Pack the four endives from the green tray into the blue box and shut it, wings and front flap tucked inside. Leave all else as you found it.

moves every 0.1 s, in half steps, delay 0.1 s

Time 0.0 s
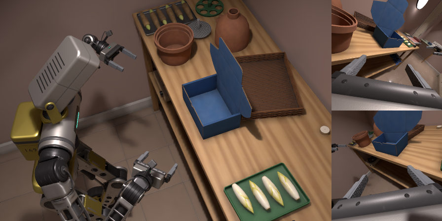C552 R471820435539544581589506454110e405847368 L434826569583528452458473413110e340847556

hold
R500494500 L500494500
R500480500e502482500 L500480500e500482502
R500464500e500464500 L500464500e500464500
R500456500e500456500 L500456500e500456500
R500458500e500458500 L500458500e500458500
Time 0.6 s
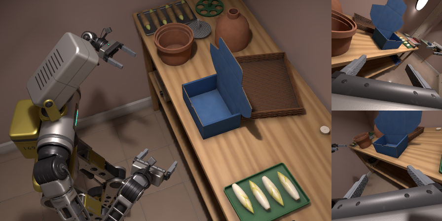C552 R471813435539543581589506454110e405841368 L434819569583528452459473413110e340840557

R500468500e494464501 L500468500e499462496
R500484500e494480501 L500484500e499478496
hold
hold
hold
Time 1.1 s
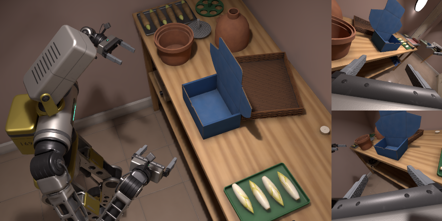C552 R471808435539544581589506454110e405836368 L434815569583528452459473413110e340835556

hold
hold
B507500508
B521500523
L502502502 B537501541
R507504503 B548502554
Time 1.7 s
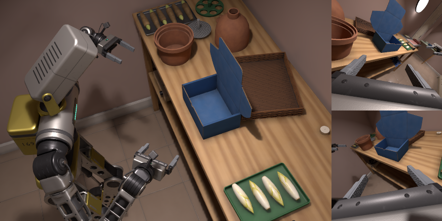C552 R478808440536543583591505458110e419836371 L435814572585528456462473411110e342835555

L500502502 B555503561
B556504562
R500500502 B552503558
B543502549
B531501535
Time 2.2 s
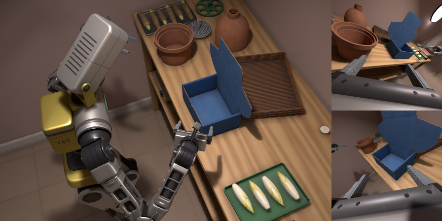C552 R510809470516544589598506479110e467836388 L438815588593529475483473405110e352835551

R497498496 B515501517
L500498498
hold
hold
R502500500
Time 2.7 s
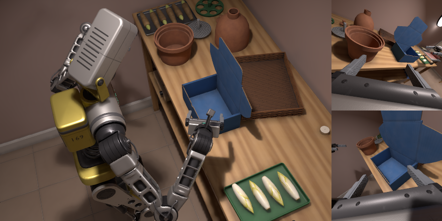C552 R515808476512544589599506484110e473836391 L438814591594528480487473405110e353835551

hold
L500500500
hold
hold
hold
R511504480498496498496
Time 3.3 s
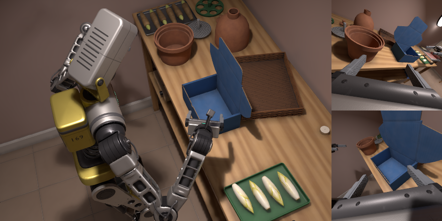C552 R515808476512544589598506484110e473836391 L439814591594528480487473405110e353835551

R522510455495490497488
R532514431493484495500
R540518418493480493493
R545518411492480491500e506476475
R544520409490480492492e513474479
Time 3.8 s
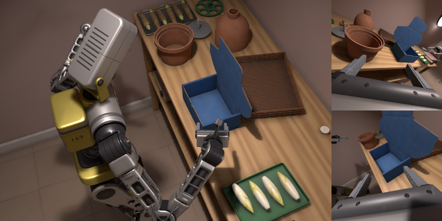C552 R522812460503548588600501496091e473831384 L439814591594528480487473405110e353835551

R544520409490478492500
R544520409490478492493e521454470
R544520409490478492500e518434456
R546520408490480492492e520422454
R546520408490480492500e524422465
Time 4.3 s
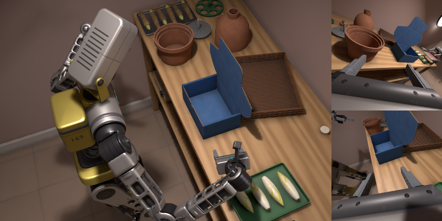C552 R535817432488556582598493519068e477817375 L439814591594528480487473404110e353835551

R546524408490480492492e529430482
R546532408490478490500e537440501
R541544415488478490494e541450515
R529564438490480492500e532468521
R516580465491484494500e524492522
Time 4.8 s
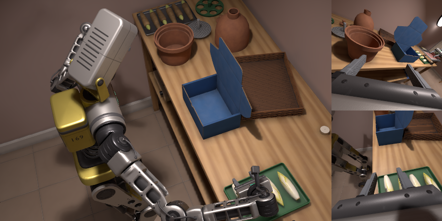C552 R545828409477564573592488539054e487802375 L439814591594528480487473405110e353835551

R507576484493488495500
R503556495495492497500
R500530500
R500510502498500498497
R500502502500500498497
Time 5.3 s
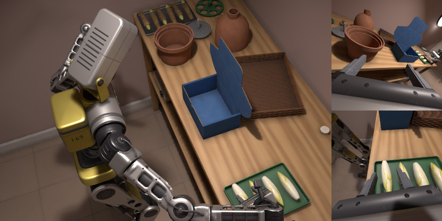C552 R546840407474567570589488545054e489804378 L439814591594528480487473405110e353835551

R500500500500500500500
hold
hold
hold
R494520509500500500497
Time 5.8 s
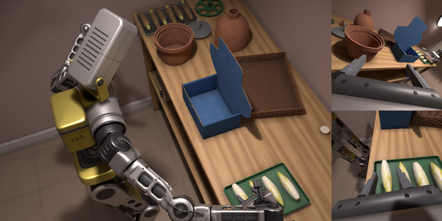C552 R546840407474567569589488545051e489804378 L439814591594528480487473405110e353835551

R491538516
R492544514500500500497
R495540507
R498538502
R500534500
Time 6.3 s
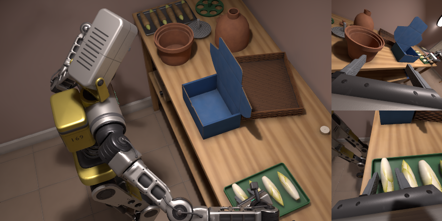C552 R545852409474567569589488545045e487808378 L439814591594528480487473405110e353835551

R500520500
hold
hold
R500500500500500500497
hold
hold
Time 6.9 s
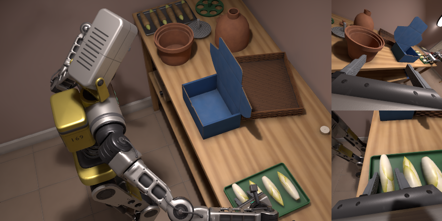C552 R545853409474567569589488545042e487809379 L439814591594528480487473405110e353835551

R500500500500500500497
hold
R500500500500500500497
hold
R500500500500500500497
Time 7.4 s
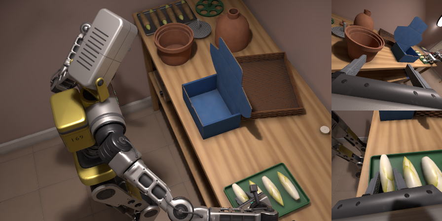C552 R544853409474567569589488545034e487809379 L439814591594528480487473405110e353835551

hold
hold
R500500500500500500497
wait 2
R502474500
R502446500
R500426502
R497420509500502500500
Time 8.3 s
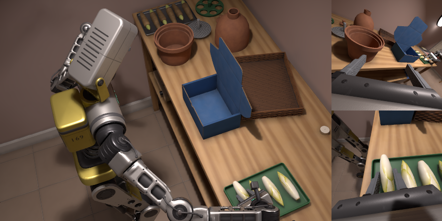C552 R545844410474567569589488545034e487806377 L439814591594528480487473405110e353835551

R493428538500514502500
R487444572501526504500
R482460593499532504500
R480468601499536506500
R480472601501538506500
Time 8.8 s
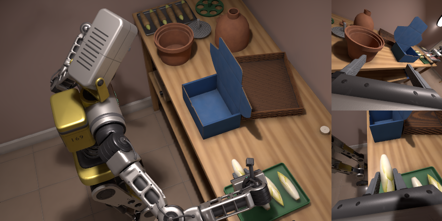C552 R542830428489568573597491524034e479803369 L439814591594528480487473405110e353835551

R480474601501536506500
R480474601501536504500
R482474601501536504500
R481476599501536506500
R480478601501536506500
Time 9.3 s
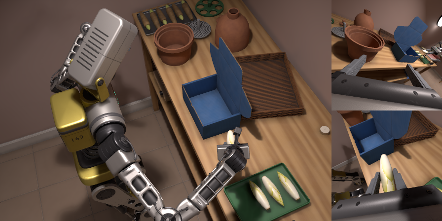C552 R536822458512568572599496487034e479804369 L439814591594528480487473404110e353835551

R478484602501536508500
R476488600502536510500
R475494598500536510500
R475498598498536513500
R475500598500536512500
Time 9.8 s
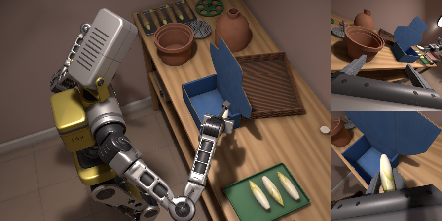C552 R531820483527570566591504458034e491809385 L439814591594528480487473404110e353835551

R473502596500536512500
R473502596500536512500
R473502596500536512500
R473504596498534513500
R471502597498534513500
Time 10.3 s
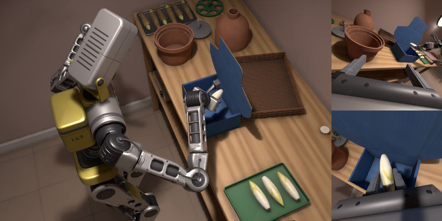C552 R524821510539574554571513431034e502814416 L439814591594529480487473404110e353835551

R472502594500534512500
R473502586500532510500
R478502567499524508500
R484500548501516506500
R492500524501508504500e496490525
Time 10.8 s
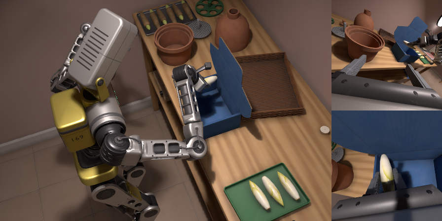C552 R518822531545579543550518415034e501811443 L439814591594528480487473404110e353835551

Re503492504
hold
hold
R502514502501504504500
R503532504502510512500
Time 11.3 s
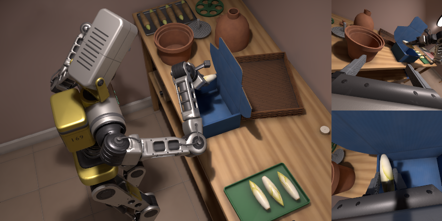C552 R519824532544579542547520414034e501811444 L439814591594528480487473405110e353835551

R505548505503514518500
R505556505504518520500
R505560505502520522500
R505558505502518520500
R505554505503512516500
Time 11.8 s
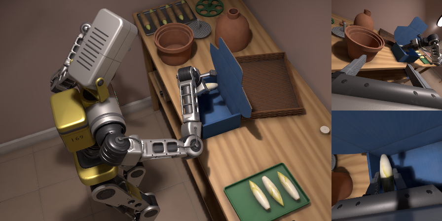C552 R520839533535586538528529409034e497817445 L439814591594528480487473405110e353835551

R502548502502506510500
R500544500499502506500
R500542500
R500540500500498502500
R500536498500498502500
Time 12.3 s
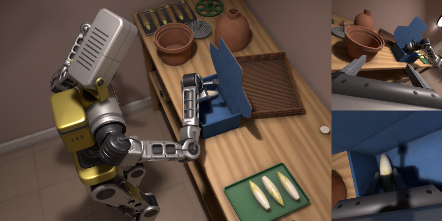C552 R520851533531587538525531408034e494822444 L439814591594528480487473405110e353835551

R500520500
R500508500498500502508
hold
hold
hold
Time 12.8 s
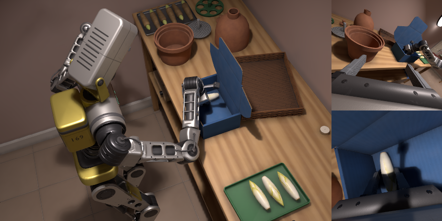C552 R520853533530588538525531408042e494823444 L439814591594528480487473405110e353835551

hold
hold
R500474500502502498500
R500448500501502496500
R500430500501498492500
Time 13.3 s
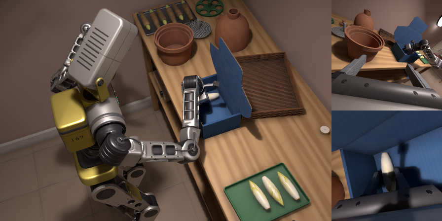C552 R520848533532587538525531408042e495821444 L439814591594528480487473405110e353835551

R498426498500492488500
R495422497498486480500
R496422491497480474500
R498430480497474474500
R504442467496472476500
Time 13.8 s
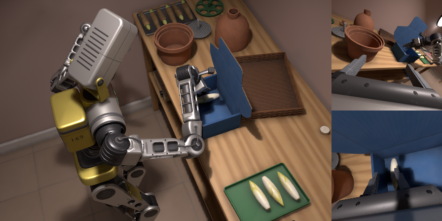C552 R519827531542581542544523413042e500813442 L439814591594528480487473405110e353835551

R514462443495470483500
R522478419496466487503
R527490404496464491500e506506389
R528496399494464491500
R528498399494466491500
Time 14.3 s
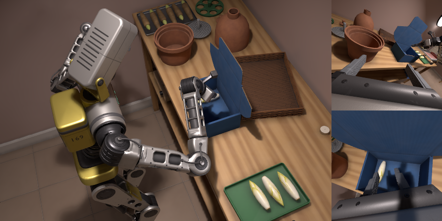C552 R525821509537578551571511431042e503811417 L439814591594528480487473405110e353835551

R530498399495466493504
R530498399495464493500
R528498397495464493500
R528498397494464491500
R532502399494464491500
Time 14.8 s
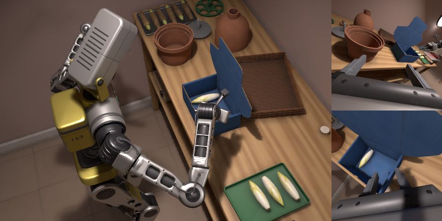C552 R532820481525578557590502457046e494807388 L439814591594528480487473405110e353835551

R535506400495466493500
R537508400495466493500
R539512401497464492500
R541516403497464494500
R544520405495464495500
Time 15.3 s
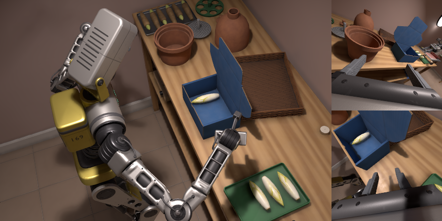C552 R541823453511579561599495488046e485801373 L439814591594528480487473405110e353835551

R546522406495466493500
R548522406495466493500
R548524406495466495500
R548524406495466495500
R546526406495466493500
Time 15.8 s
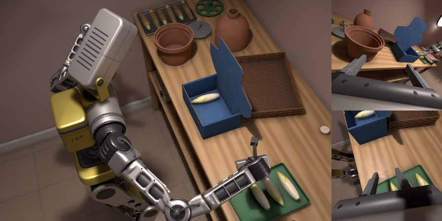C552 R553829427496581559597491520046e488800376 L439814591594528480487473405110e353835551

R541528415495468493500
R539532424495472495500
R529538446495480497500
R513546473496488499500
R504538489
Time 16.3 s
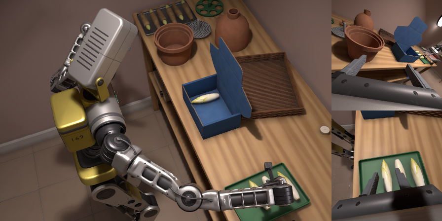C552 R561838410486582555590488541046e497797386 L439814591594528480487473405110e353835551

R502518498
hold
hold
R500504500
R497520507
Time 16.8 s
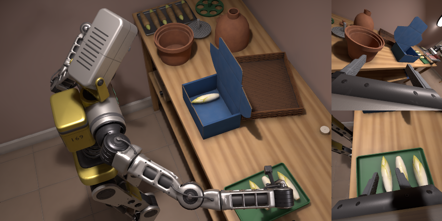C552 R561841410486583554590488542046e497798387 L439814591594528480487473405110e353835551

R493536516
R492542514
R497540507
R499536504
R498534502
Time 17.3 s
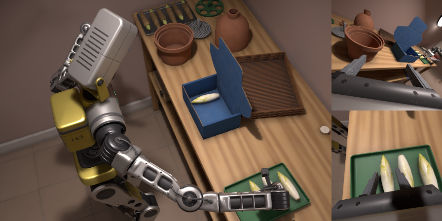C552 R560851412486583554590488542046e496802387 L439814591594528480487473405110e353835551

R500520500
hold
R500500500
R500500500500500498497
hold
R500500500500502500497
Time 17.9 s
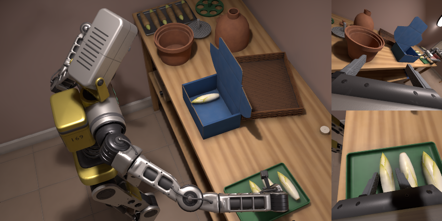C552 R560854412487583554590488542043e495803387 L439814591594528480487473405110e353835551

hold
R500500500500500500497
hold
R500500500500500500497
hold
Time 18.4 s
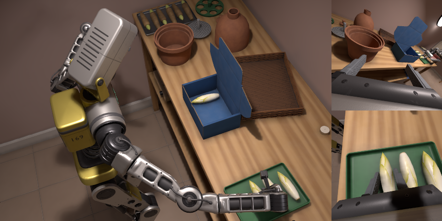C552 R560854412487583554590488541036e495803387 L439814591594528480487473405110e353835551

R500500500500500500497
hold
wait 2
R500474500
R500444500
R500422502
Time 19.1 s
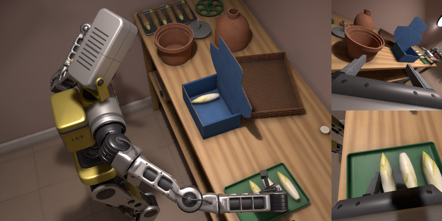C552 R560850412487583554590488541034e495802385 L439814591594528480487473405110e353835551

R497416507502504500500
R486430533502516500500
R474452558504528501500
R464468572506534501500
R463474576506536501500
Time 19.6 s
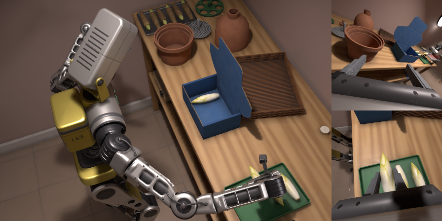C552 R555832423497582557596487524034e488800376 L439814591594528480487473405110e353835551

R463478576506538501500
R463478576506538501500
R463478576506538501500
R465478576506538499500
R465480574506538499500
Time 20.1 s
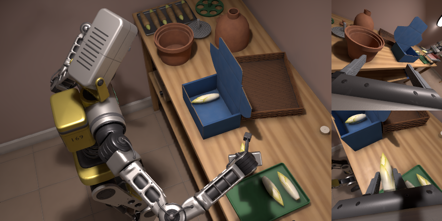C552 R547826442516579559599486492034e481799369 L439814591594528480487473405110e353835551

R463480574506536501500
R465480574506536501500
R467482575504538501500
R471484576502538500500
R474490578502538500500
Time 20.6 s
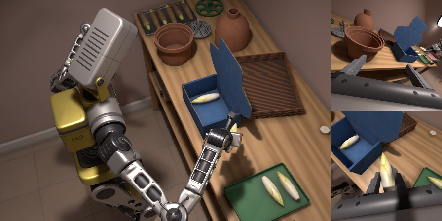C552 R538822462536577553590487458034e486802375 L439814591594528480487473404110e353835551

R477496577500538500500
R479498577498538500500
R482500579496538499500
R482502579496538499500
R484504578496536499500
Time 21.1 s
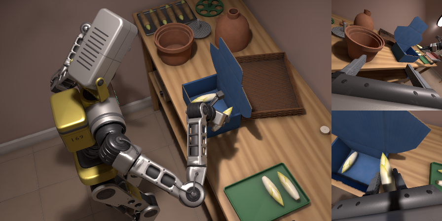C552 R532821486554578533567484428034e501809402 L439814591594529480487473404110e353835551

R485504574494534499500e529486613
R486502557496528499500e522468587
R489500541498520498500e515466558
R493502520500510500500e506480531
R497502507e502492510
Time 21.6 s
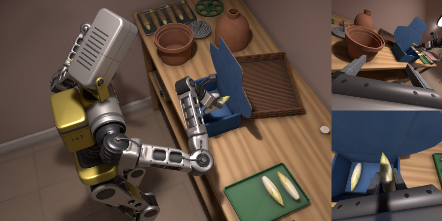C552 R529822500560578517549481415034e506803423 L439814591594528480487473404110e353835551

R500500500500500502500
hold
R500498500500500500500
R500502500
R502514500496504503500e501492508
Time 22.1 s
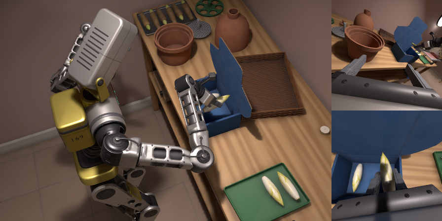C552 R530822500560579517549481415034e506803423 L439814591594528480487473405110e353835551

R504528497491510506500e504482513
R508544497485516509500e506478519
R508556497482520511500e505474530
R509560496482522511500e504474534
R509558496484520511500e502476534
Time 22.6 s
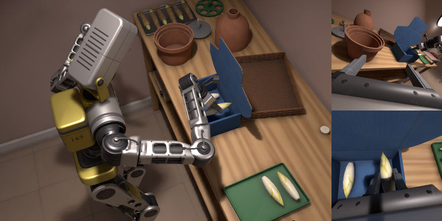C552 R531834499554584498538474411034e508797429 L439814591594528480487473405110e353835551

R506554497487514508500e499490527
R502550498491508508500
R500548500495504505500
R500546500499502504500
R500540500
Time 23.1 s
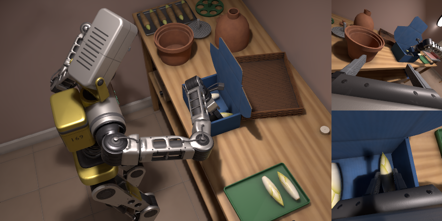C552 R532848499547587487532469410034e507799434 L439814591594528480487473405110e353835551

R500536498498502502500
R500522500
R498510500500500500508
hold
R500500500
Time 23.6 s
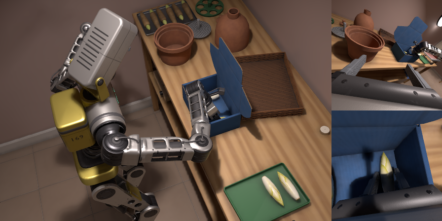C552 R532854498547587486532469410042e506802434 L439814591594528480487473405110e353835551

hold
hold
hold
hold
R500476500
R500450500502498498500
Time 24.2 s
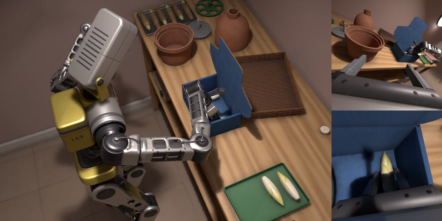C552 R532853498547587486532469410042e506801434 L439814591594528480487473405110e353835551

R498436500503500493500
R496430501506504491500
R494424501512508488500e511452492
R489420498517514483500e512434488
R490424490519518480500e509430484
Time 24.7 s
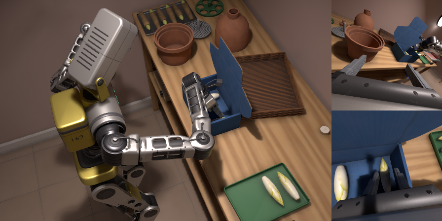C552 R531834499554584491526473407042e509789432 L439814591594528480487473405110e353835551

R494434479519522480503e507434480
R504454457517526483500e502440469
R512474435513528483500e501446451
R518488419511528484500e497450442
R520492411509530484505e495466440
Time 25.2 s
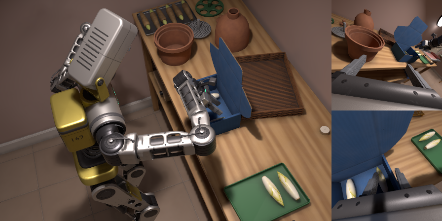C552 R532821485567573488497486401045e509773421 L439814591594528480487473405110e353835551

R524496408510532486500e493478438
R526496410510532486500e490480437
R528500409508532488500e489492439
R532502409506532489500e487502441
R538504408506534491500
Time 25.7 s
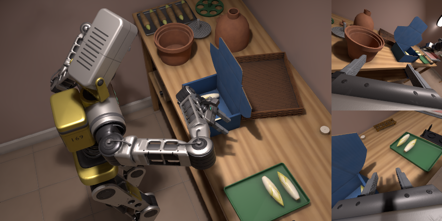C552 R538820462570567475470496405050e506770404 L439814591594528480487473405110e353835551

R540506409507534493500
R545508411505534495500
R545508411506536497500
R545510413506536497500
R545510413505534495500e483504464
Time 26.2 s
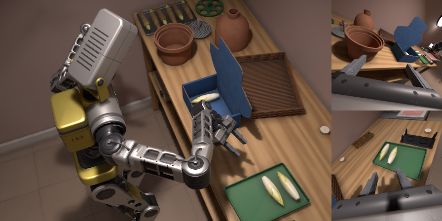C552 R550823435561565455438504422050e501774391 L439814591594528480487473405110e353835551

R548512418505534495500
R551512426505534495500
R558522441505534495500
R563528456505534495500
R567542480504532497500
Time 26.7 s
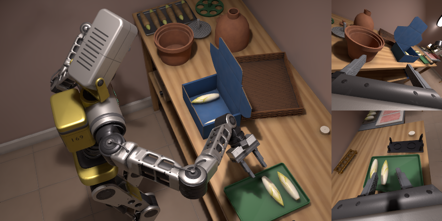C552 R565828416547565440416511446050e501777390 L439814591594528480487473404110e353836551

R564552496502528498500
R542554505502516498500
R517548505
R502528502
R500510502
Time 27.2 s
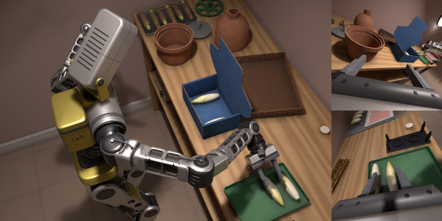C552 R574840415539565435410512458050e505783400 L439814591594528480487473404110e353836551

hold
hold
R503520493500502500500
R507538484500502500497
R506546487
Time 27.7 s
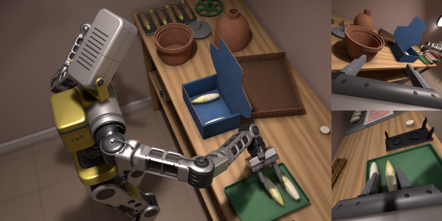C552 R575844413539565435410512459047e505785401 L439814591594528480487473405110e353836551

R503540493
R502538498
R502532500
R500520500
R500506500500500500497
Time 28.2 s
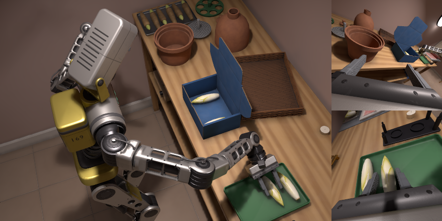C552 R575853412539565435410512459047e506790402 L439814591594528480487473405110e353836551

hold
hold
hold
hold
R498500500500500500497
hold
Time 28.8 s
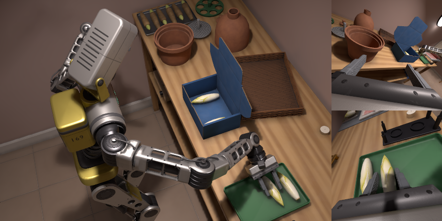C552 R575853413539565435410512459041e506790402 L439814591594528480487473405110e353836551

R500500500500500500497
hold
R500500500500500500497
hold
R500500500500500500497
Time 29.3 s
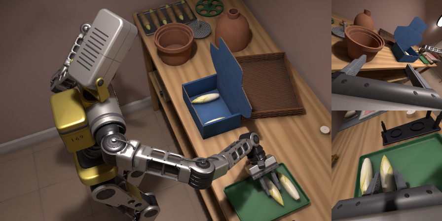C552 R575853413539565435410512459035e506790402 L439814591594528480487473405110e353836551

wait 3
R500500500500500500497
hold
hold
R500476500
R500450500e500472490
R493430497e496456480
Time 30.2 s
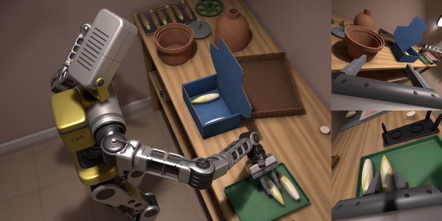C552 R575848413539565435410512459034e506787401 L439814591594528480487473405110e353836551

R483422495e493458471
R464422501500492500500
R445428508498484500500
R434436526498476502500
R431452547498472502500
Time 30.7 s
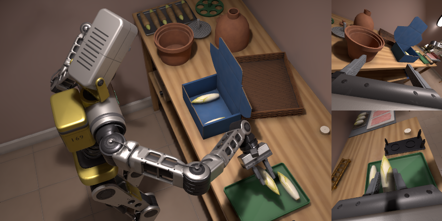C552 R562827416547565441416511446034e501777389 L439814591594528480487473405110e353835551

R437466566496468503500
R444478581496468503500
R447486591496470503500e514482530
R450490593498470502500
R452490594498470502500
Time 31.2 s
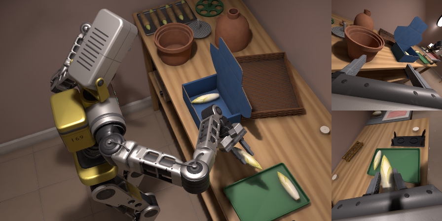C552 R549822437560565453433509426034e502773393 L439814591594528480487473405110e353836551

R452490594498470502500e518476554
R454492594496470503500e516466564
R456494595497470505500
R459496599499468506500
R463496600499468508500
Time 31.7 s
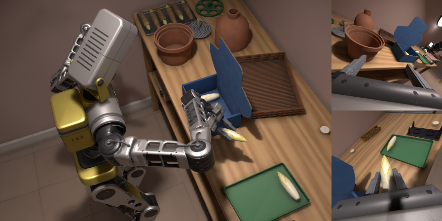C552 R537820463569566471457505410034e507768409 L439814591594528480487473405110e353836551

R466500602499470508500
R468502603500470510500
R470504603498468511500e500494569
R472502603498468511500e498494565
R472502603500468512500e495498562
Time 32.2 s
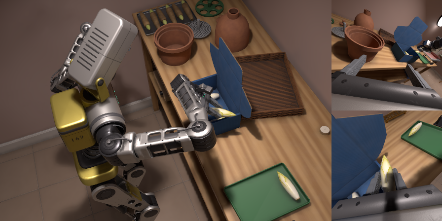C552 R529821492568572490485501401034e508767428 L439814591594529480487473404110e353835551

R472504603500468512500
R471504599498470511500
R474502592498472511500
R479502573499478508500
R485502550501484506500
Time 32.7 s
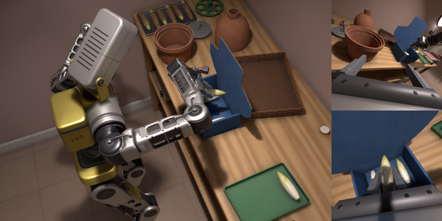C552 R523822518560580507512499401034e506769444 L439814591594528480487473405110e353835551

R492500524
R499498506
hold
R500500500
R500504500500498500500
R502520502499494506500
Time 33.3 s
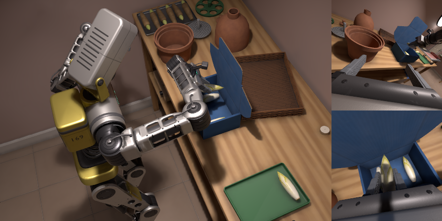C552 R522823520559580509516500401034e506769446 L439814591594528480487473405110e353835551

R505542503496490513500
R509564504493484520500
R509574504494480523500
R507572505495482519500
R505564503497488515500
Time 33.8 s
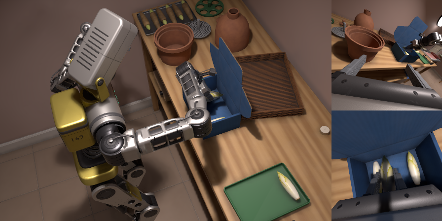C552 R524838521543589513529500404034e507779444 L439814591594528480487473404110e353835551

R500556502498494511500
R500550500499498506500
R500544500498500502500
R500538500498500502500
R498524500
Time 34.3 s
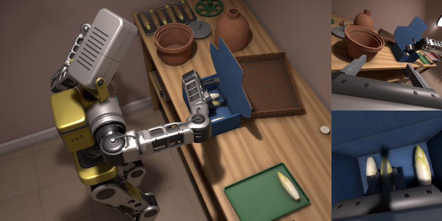C552 R524852522537592512532500405034e507786444 L439814591594528480487473405110e353835551

R500510500500500500508
hold
hold
hold
hold
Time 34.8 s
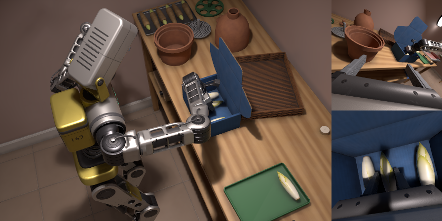C552 R524853522538592512531500405042e507787445 L439814591594528480487473405110e353835551

hold
hold
R500474500e502482498
R500448500502500498500e504462497
R498432500503502491500e503458493
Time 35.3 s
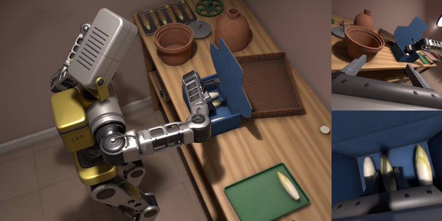C552 R524847522538591513531500405042e507783444 L439814591594528480487473405110e353835551

R495426497504506487500
R495416495505514483500
R494414491506522477500
R499422474506526475500
R507438452506528477500
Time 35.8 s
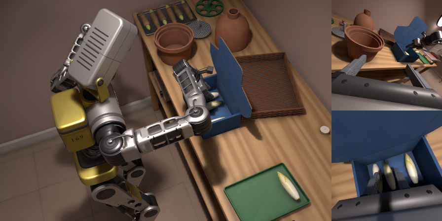C552 R523826519556582509517500401042e506771443 L439814592594528480487473405110e353835551

R518464421505530481500
R527484402505530483503
R531492391503532485500e509486429
R531496389504532487503
R531496391504530487500
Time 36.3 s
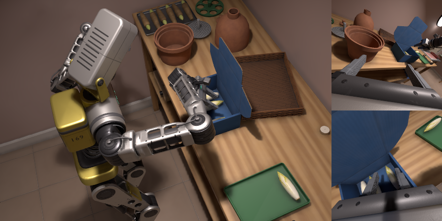C552 R529820493569572495488504401046e508767427 L439814591594528480487473405110e353835551

R531498391502530487500
R533498390502532489500
R535500392504532489500
R537502392504532491500e486502425
R539504393503530493500
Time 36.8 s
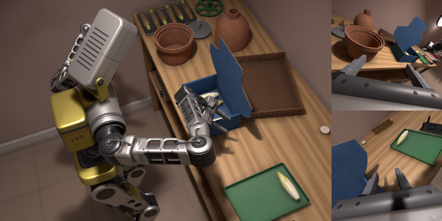C552 R538820463572565476461510409046e506768406 L439814591594528480487473405110e353835551

R544506398503530493500
R549508400503530495500
R551510399504530497500
R551510401504530497500e476506447
R554512405503530495500
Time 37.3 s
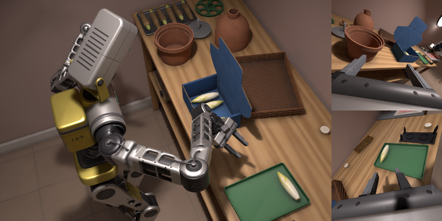C552 R550822435565564459437515423046e499771388 L439814591594528480487473405110e353836551

R561512412503532495500
R572518426504532497500
R586520448504530497500
R595522477503528495500
R598526500503526495500e540512584
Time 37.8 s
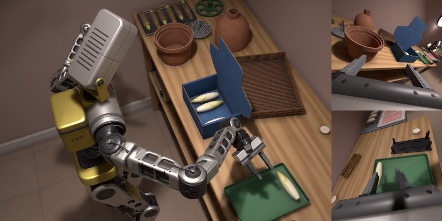C552 R573828416552563442417520448046e501775390 L439814591594528480487473404110e353836551

R590532516503522495500e538520595
R583536521501520496500
R558542516502512498500
R526546511502504498500
R507536507
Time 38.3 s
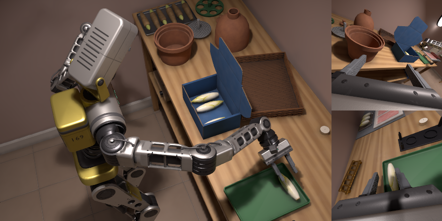C552 R588837419545563437412522459046e508783411 L439814591594528480487473405110e353835551

hold
hold
hold
R505520493500502500500
R508540486
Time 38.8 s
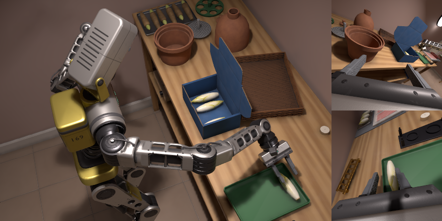C552 R589842418545563436411523460046e509785413 L439814591594528480487473405110e353835551

R506546487
R503540493
R502536500
R500534502
R500520500
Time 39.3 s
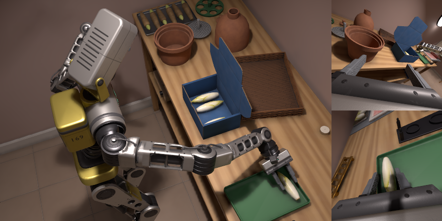C552 R590852417545563436411522459046e508791416 L439814591594528480487473405110e353835551

hold
hold
R500500500500500500497
R500500500
R500500500500500500497
hold
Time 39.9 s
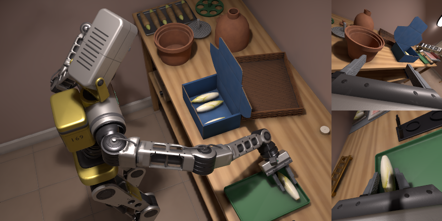C552 R590853417545562436411523459040e508792416 L439814591594528480487473405110e353835551

R500500500500500500497
hold
R500500500500500500497
hold
R500500500500500500497
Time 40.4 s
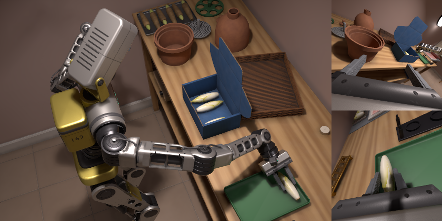C552 R590853417545562436411523459035e508792416 L439814591594528480487473405110e353835551

hold
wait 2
R500476500
R498450500500500500497
R489432496
R474428491
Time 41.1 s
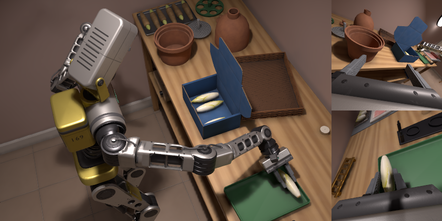C552 R588842416545562436411523459034e508787412 L439814591594528480487473405110e353835551

R451430487500494502500
R428440487498488502500
R415450491496480503500e467456410
R411458500497474505500
R412466518497470505500
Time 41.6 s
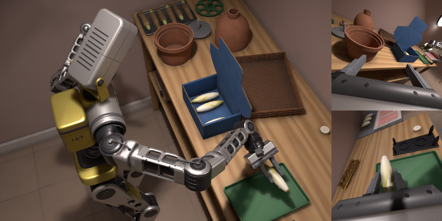C552 R568827416554563444419520444034e501775390 L439814591594528480487473405110e353835551

R417472537497466505500
R428476560495466505500
R437482577495468505500
R445488587494468503500e513482528
R450490593494468503500e520482541
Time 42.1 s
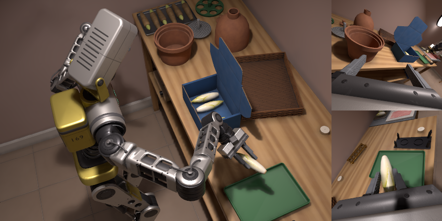C552 R550822435567563461440514421034e498771387 L439814591594528480487473405110e353836551

R452490594494470503500
R452492594495470505500
R454494596495468505500
R457492597497468507500e519488560
R459494599497468509500e516484566
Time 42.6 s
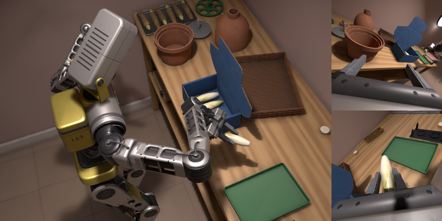C552 R538820461573565479465508407034e505768401 L439814591594528480487473404110e353835551

R463498600496468509500e515488569
R468502601496468511500e511494569
R470502603497468515500e508498566
R474502604497468515500e504496568
R474504602497470515500
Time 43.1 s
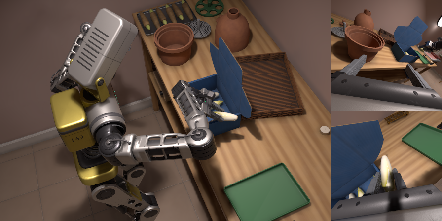C552 R531820489568573497494502400034e508766420 L439814591594528480487473404110e353835551

R473504598497470515500
R476504590496472513500
R480502571498478511500
R487502549499484506500
R494500525
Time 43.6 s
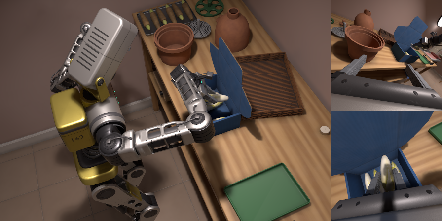C552 R526821508560580508513500401034e508767434 L439814591594528480487473405110e353835551

R499500506500498500500
hold
hold
hold
hold
R502520502499494506500
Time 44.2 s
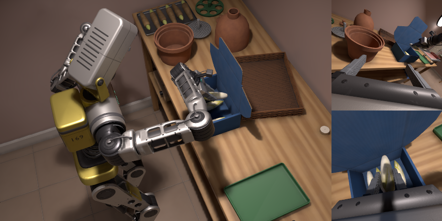C552 R526821509560580509514500401034e508767434 L439814591594528480487473405110e353835551

R506544501497488515500
R510564500494482521500
R511574502494480523500
R507574503495484519500e503532495
R504564501497488515500
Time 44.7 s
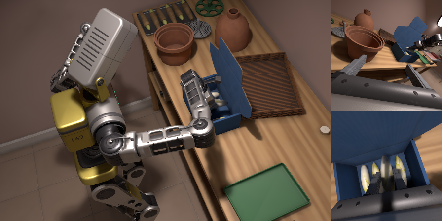C552 R528838509543589513528500404034e509776432 L439814591594528480487473405110e353835551

R502554500497492509500
R500550498499498506500
R500546500499500504500
R500540500498500502500
R500524500
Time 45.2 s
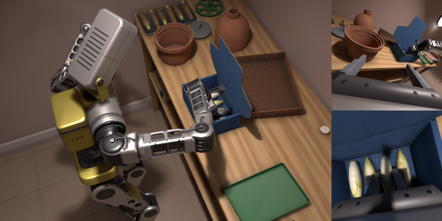C552 R528851509537592512532500405034e509783433 L439814591594528480487473405110e353835551

R500508500500500500508
hold
hold
hold
hold
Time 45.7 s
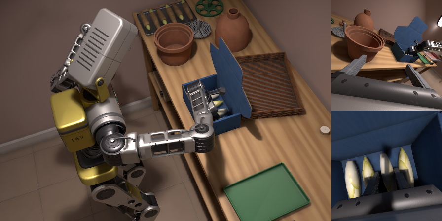C552 R528852509537592512532500405042e509784433 L439814591594528480487473405110e353835551

hold
R500476500 L524494496500504500495
R498450500502500498500 L549486491500508500487
R498434500503498495500 L573478487500512500500
R496428501503496493500 L589472484500514500491
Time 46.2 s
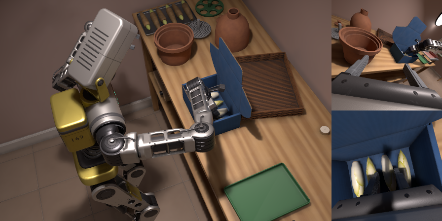C552 R528841509540591514533501405042e509779431 L451811589592528473481473406088e356834559

R490416502503490491500 L596470482500514500500
R484406499502484489500 L598470482500514500492
R488406488504476491500e496448458 L598468482500516500500
R497416474503470495497 L601468484500516500491
R509436460500466498500 L600470482500516500500
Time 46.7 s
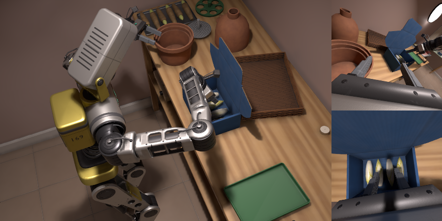C552 R525820507543587524549500413039e508767422 L475803584587529461468473409071e370825582

R518456454498464500500 L598470482502516500491
R520470456498468502500 L585474487504514499500
R519478460498474502500 L571480489504514501500
R518480464498476500500 L563484490507514503492
R518478462498476500500 L556488494509514504500
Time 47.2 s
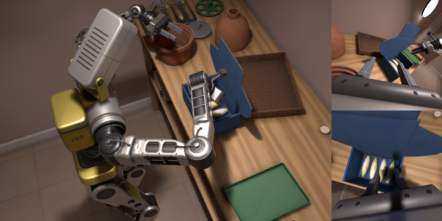C552 R530810494533588534573499432039e506767405 L498797579580533449455476414054e387808598

R519478460498476502500 L550490497514516508500e582494514
R521476458498472502497 L546492496518520509496e596506505
R524474451496468503500 L540498495520522511500e592498502
R525472447496466503500 L530502499525522512495
R528474450496464501500 L526502499525522514500
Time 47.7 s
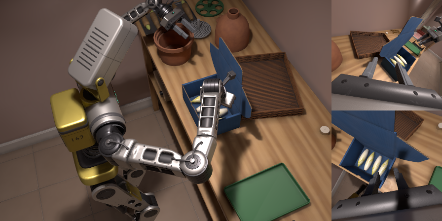C552 R535804483522589540588500452039e502768394 L508796578567548443442486420045e410806599

R531478456496464501500 L527502501525522514496
R532484462496464501500 L527502501525522514500
R533486468494464501497 L525502502526522511496
R536492473494464499500 L525502502526522511500
R539494479494464499500 L525504504525522514495
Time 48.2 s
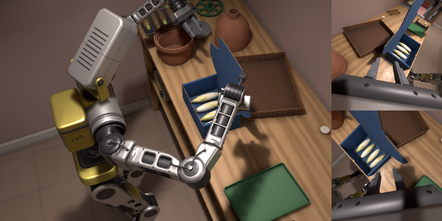C552 R544799473507591541599499484033e501769393 L515797578548568445427496432037e429798596

R541496478492464499500 L525502504525522514500
R541496480492464499500 L525502504525522514496
R539496481494464499500 L525506502527522513500
R539498481494464499495 L524508500526522511497
R540504485494466499500 L522512496525522512500
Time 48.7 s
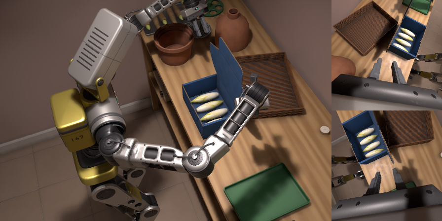C552 R555798467494593535598500518028e505768403 L522798578527585455414501449025e445786589

R538514495494470499495 L517518493525522514500
R525528512496482499500 L514526487525522514500
R512532520e501506518 L509528484522520510500e523482480
R504520511e501504506 L508524486518516507500
L504516491511510506497
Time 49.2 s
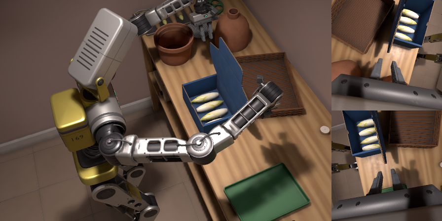C552 R560804468490594531595500532023e508768412 L525804575511595471406501467025e453780582

R500500500 L503510495505504503497
hold
L498500500500500500500
hold
L500500500
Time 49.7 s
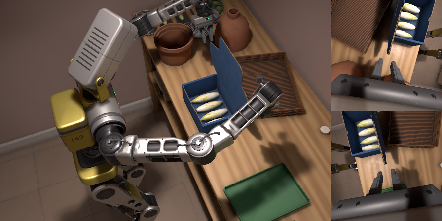C552 R560804468490594531595500531023e508769412 L525806575509596473405500469022e454780581

hold
hold
R497512515 L505512485
R491522528 L511522472
R488526533 L512526467
R489524528 L509522472
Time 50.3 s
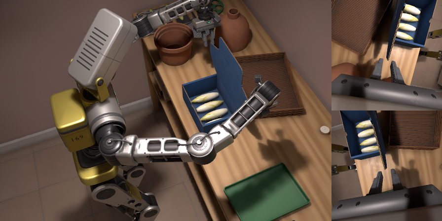C552 R559808474490594531595500531023e508770414 L527810569509596473405500468022e455782580

R493514518 L505514483
R497504507
hold
R500500500500500500496 L500500500500500500496
hold
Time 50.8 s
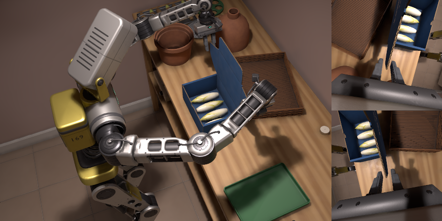C552 R558809475490594531595500531023e508771414 L527811568509596473405500468019e455784579

L500500500500500500496
R500500500500500500496
L500500500500500500496
R500500500500500500496
L500500502500500500497
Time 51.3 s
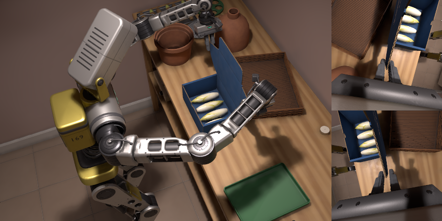C552 R558809475490594531595500531011e508771414 L528811568509596473405500468011e455784579

R500500500500500500497
L500500500500500500497
R500500500500500500497
hold
hold
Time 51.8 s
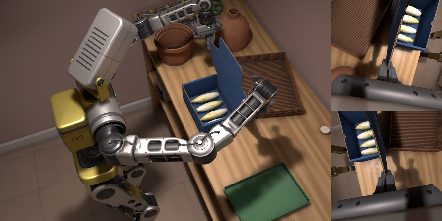C552 R558809475490594531595500531003e508771414 L528811568509596473405500468003e455784579

hold
L500500500500500500506
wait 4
R493500497500508500500 L493500497500492500500
R487500496500518500500 L487500494500482500500
R481500495500526500500 L482500489500472500500
R477500494500532502500 L479500487500468500500
R475500496502536502500 L479500486500466500500
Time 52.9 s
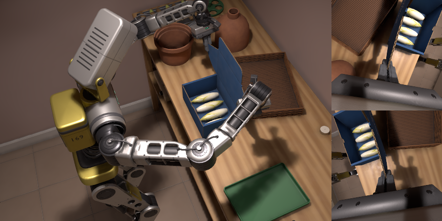C552 R554809474497594533600500510003e507771406 L523811566515596476414501448003e450787584

R473500499502536500500 L479500484498464500500
R474500501500536500500 L480500481498464502500
R474498503500536502500 L482498481498464502500
R474500505500536502500 L482498479500466500500
R475500507500536500500 L484498479500466500500
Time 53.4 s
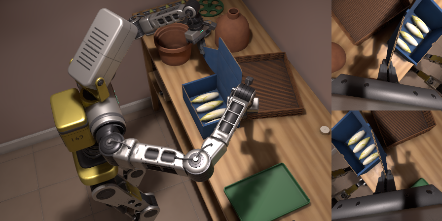C552 R548809475507594533598500479003e504771398 L518811562522596481434500425003e444791589

R475500507500536500500 L486498478500464500500
R475500509500534500500e495484493 L488498478500464500500
R477500510500534500500 L489498475500464500500
R478498512500536502500 L491498475500464500500
R478498514500536500500 L493500475498466500500e500490502
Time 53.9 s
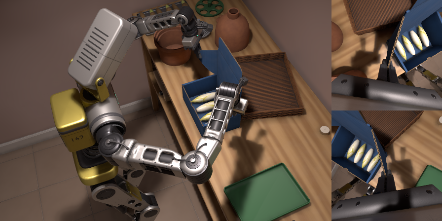C552 R541809477517594529586500448003e503768396 L515811556526596490463500407003e443793589

R479500516500536500500 L493500475500466500500e502482502
R479500518500536500500 L493500475500464500500e504486499
R481500518500536500500 L495500472500464500500
R481500518502536498500 L497500472500466498500e511488494
R483502517502536498500 L499500474500466498500e511484494
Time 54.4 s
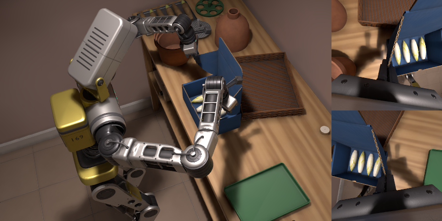C552 R536809482527594521563500423003e504764400 L513811549529596499495500400003e445789589

R483502519502534498500 L499502474499464496500e511486494
R483504519503534495500 L499502474501464494500e516484489
R481506520505534493500 L499506472503466491500e513484492
R481508520506534491500 L499508474502468487500e511490492
R479514516507530484500 L495514474503472483500
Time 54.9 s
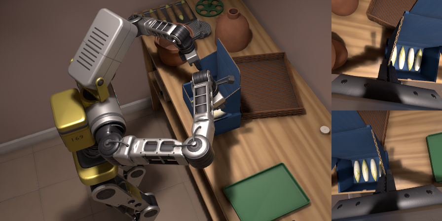C552 R530811488540591514532500405003e505762407 L513813541535593512531500405003e448785586

R478520512511526480500 L492518477504476479500
R478526504511516474500 L487524482507484472500
R479530498513508469500 L484530489509492470500
R480534493511502470500 L482534493511500470500
R484536491509498470500 L483534497513502469500
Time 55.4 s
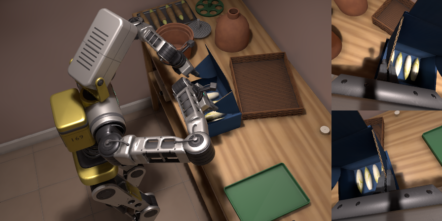C552 R525818488562577517523503403003e506764409 L509819538556580522539497408003e445791588

R488536488506494468500 L486534499513504471500
R490534488505490471500e504524501 L488532500512506475500
R494528489502490477500e502516502 L490526502511506480500
R497520492501492484500 L494520501508504486500
R499512496
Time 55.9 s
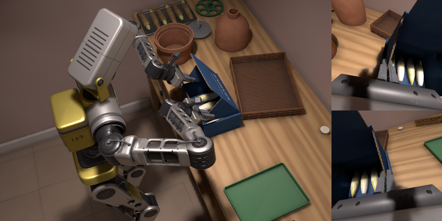C552 R523826485578557526531500405003e507770409 L506827538575561526535498406003e439798591

R500504498 L498504500500500500500
hold
hold
L500500498500500502531
hold
hold
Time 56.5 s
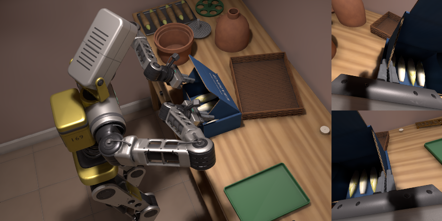C552 R523826485578557526531500405003e507770409 L506827538574562526534498406034e439798591

hold
L498500500
L482502493497500507500
L465504488495500515500
L455502486491500520500
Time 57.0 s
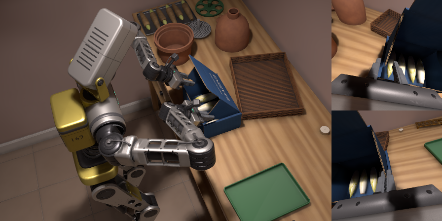C552 R523826485578557526531500405003e507770409 L502828537571566525535498406034e439798591

L453500490491500520503
L461492511493502520500
L473484531493504518504e460468528
L486478537496510511500e447468534
L496474533499520504504
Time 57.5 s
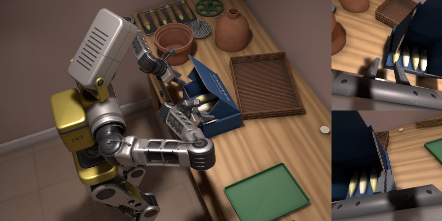C552 R523826485578557526531500405003e507770409 L493824542560578517529498404044e431793596

L502470532500530502500
L506468531502536500505
L509468529502536498500
L509468529502536498505
L509466527502538498500
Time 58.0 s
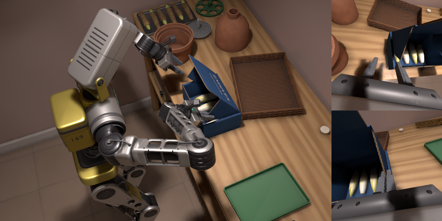C552 R523826485578557526531500405003e507770409 L495816549563578499500499400054e414787603

L511462525502538498506
L514458520502538498500
L515452516500538498506
L516448511500536500500
L520444509500536500506
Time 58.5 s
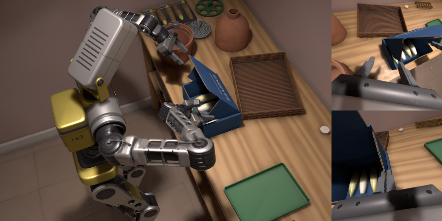C552 R523826485578557526531500405003e507770409 L499804554560577478466499406066e408783604

L521442506500538500500
L521442504502538500505
L522444500502538500500
L525448493502538500503
L529458482504536499500
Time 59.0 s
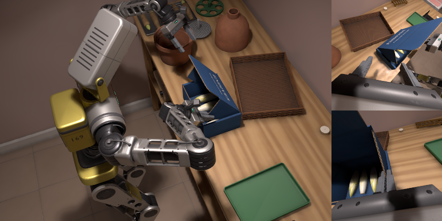C552 R523826485578557526531500405003e507770409 L506787554547577457432500426080e420781602

L535466469506536497500
L539472458508536497500e570480473
L542480450508536497500e573476466
L545482445508534497500
L545484443508534499500
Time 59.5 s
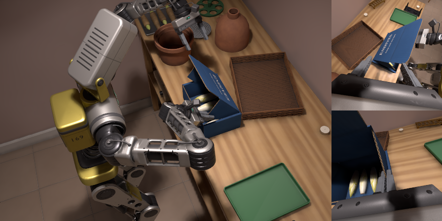C552 R522826485578557526531500405003e507770409 L515781542534579449413506450080e439775593

L543490435508530499500
L540500428506524497500
L533510425504514497500
L525516426502506498500
L517516438
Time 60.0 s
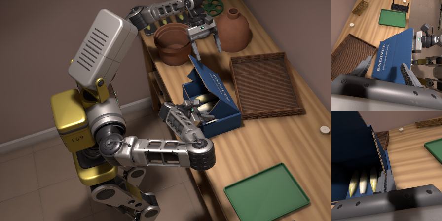C552 R522826485578557526531500405003e507770409 L525782521526581447406509469080e454772580

L512514453500500500500
L506508475
L503504491
hold
hold
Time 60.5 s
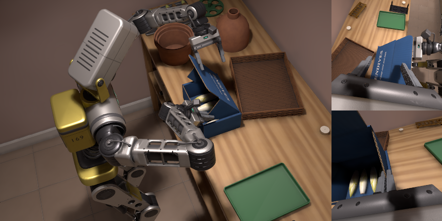C552 R522826485578557526531500405003e507770409 L526784516525581447406509468080e456773577

L485510495
L470522491
L466530490
L468534490
L474542491
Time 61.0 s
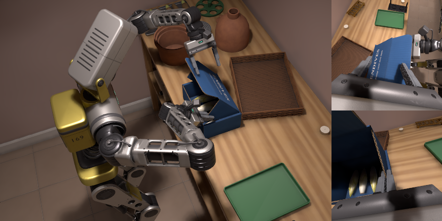C552 R522826485578557526532500405003e507770409 L520789514526580447406510468079e453777582

L480548491
L489550496
L496552499
L504552501
L511550504500500500493
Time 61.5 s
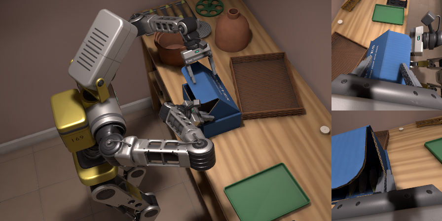C552 R522826485577558526532500405003e507770409 L517801514526580446406509468080e450783584

L515544505
L518536507502500500477
L515526505
L509520504502500500490
L507516503502500502493
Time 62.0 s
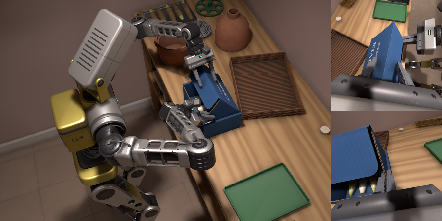C552 R523826485578558526531500405003e507770409 L521807515527580446406510468046e450787584

L502516502
hold
L500514502500500502497
hold
R500498500500500500500 L500512500500500502490
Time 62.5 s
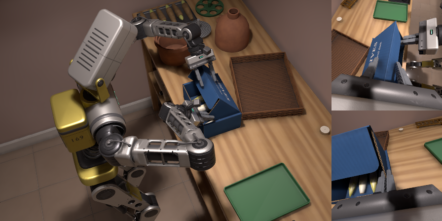C552 R522826485578558526532500405003e507770409 L521808515528580446406511468040e451787584

hold
L496512499501502504507
hold
L498508500501500504500
L500508500501500504497
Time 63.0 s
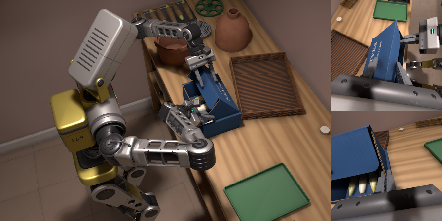C552 R522826485578558526532500405003e507770409 L521808515527580446406510468047e450787584

hold
L500508500500500502490
R500500500500500500531 L498508500500500502490
L496508499501500504507
hold
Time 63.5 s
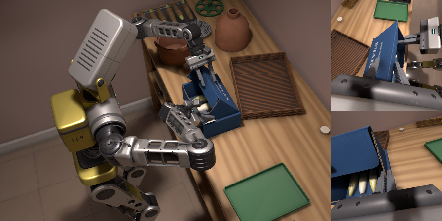C552 R523826485578557526532500405034e507770408 L521809515526580446406510468047e450787584

R500502500
R500500500 L500500500500500500497
R500500500
L500500500500500500490
hold
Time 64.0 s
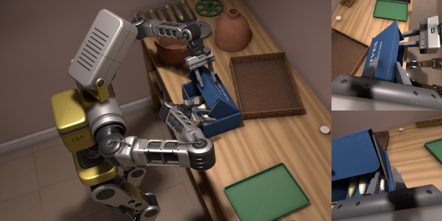C552 R523826485578558526532500405034e507770408 L521809515527580446406510468038e450787584

L500500500500500500508
hold
hold
hold
hold
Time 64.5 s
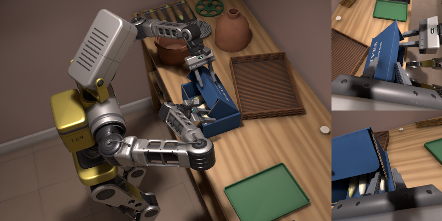C552 R522826485578558526532500405034e507770408 L521808515526580446406510468046e450787584

R489504496497500507500
R476508490495498515500
R465510486492498522500
R460512483491498526500
R471506475492498524500
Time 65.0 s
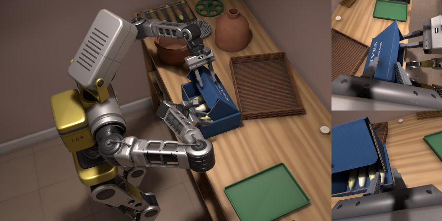C552 R515828482568570523533500405034e506769406 L521808515526580446406510468046e450787584

R488498466493498518505
R507488460494496511500
R521482460497492507509e471488428 L502504500
R536476463500482502500e460494412 L495512497504500491500
R546472465502472498511e448504406 L487520496509500482500
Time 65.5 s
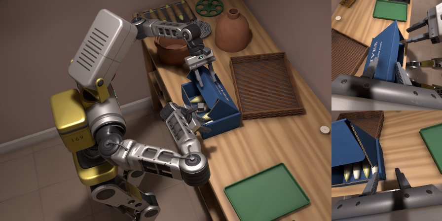C552 R519823471558577528543500410057e499767389 L520809514530580448406515468046e450787585

R550468464503468495500 L480530493511500474500
R548466463503466495520 L476536492512500467500
R546464461503466493500 L476540492514500465500
R541462458505466493522 L478542492514500465500
R537460457507468493500 L480544493514500467500
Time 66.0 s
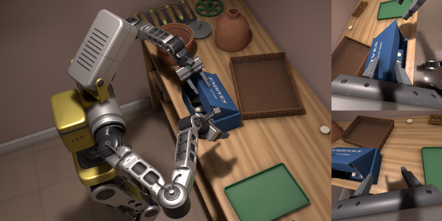C552 R531813460550572548568501427099e482772367 L514818512555571456416546471047e441793591

R531462460507470493511 L483544495513500469500
R525470469505476493500 L485538495508500478500
R516478479503484495500 L485532495503500493503
R508490488502492498500 L485520495496500513500
L485508495491500528504
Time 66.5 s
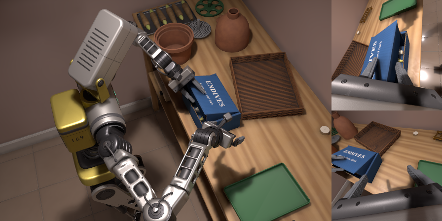C552 R535807454545568558579501439110e473776361 L510825511561567459421555473052e436798593

L484502493488500535500
L484502493486500537509
L482504493486500537500
L482510493486500535512
L483522495488500533500
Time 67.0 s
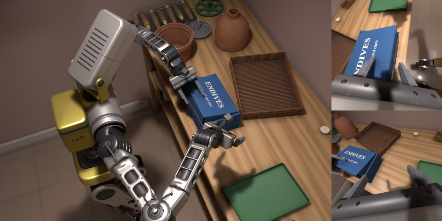C552 R535807454545568558579500439110e473776361 L506826510537579450408523468077e440796591

L487528496491500528503
L491532497493500520500
L496530499496500511500
L498518498
hold
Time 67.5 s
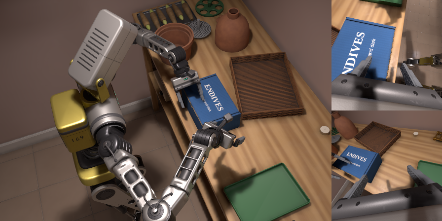C552 R535807454545568558579500439110e473776361 L504833509525581446406507467081e440799590

hold
L497480507
L494458513500500502504
L494442521500498500500
L491438530498496498508
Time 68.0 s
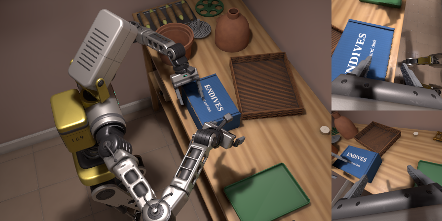C552 R535807454545568558579500439110e473776361 L503825512524581446406507467085e440796591

L484440544494492499500
L476444557492490499506e445474532
L470452570489486498500
R500500500 L467458577487482496506
L466464579485480497500
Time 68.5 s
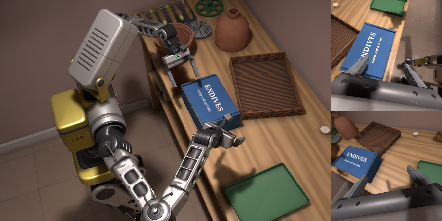C552 R535807454545568558579501439110e473776361 L496810530534575443411505454102e423790600

L466464579486480499506
L467464577487482498500
L470466570489484498500
L477474555491488497500
L484482537494490499500
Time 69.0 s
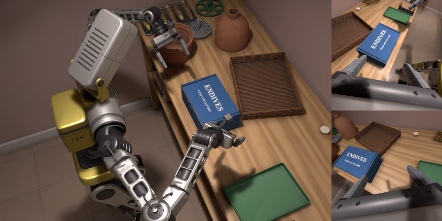C552 R535807454545568558579500439110e473776361 L489802548543568441419501442108e401787604

L493492520496494501500
hold
hold
hold
L500500500
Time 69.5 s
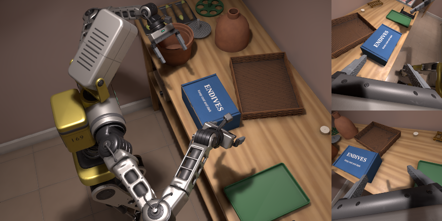C552 R535807454545568558579500439110e473776361 L488801550545567441420500439108e398786604

hold
hold
hold
hold
hold
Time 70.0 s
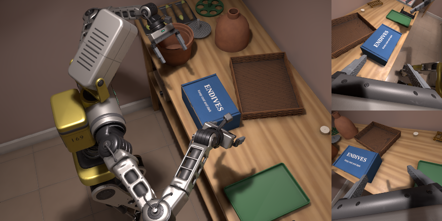C552 R535807454545568558579500439110e473776361 L488801550545567441420500439108e398786604

done
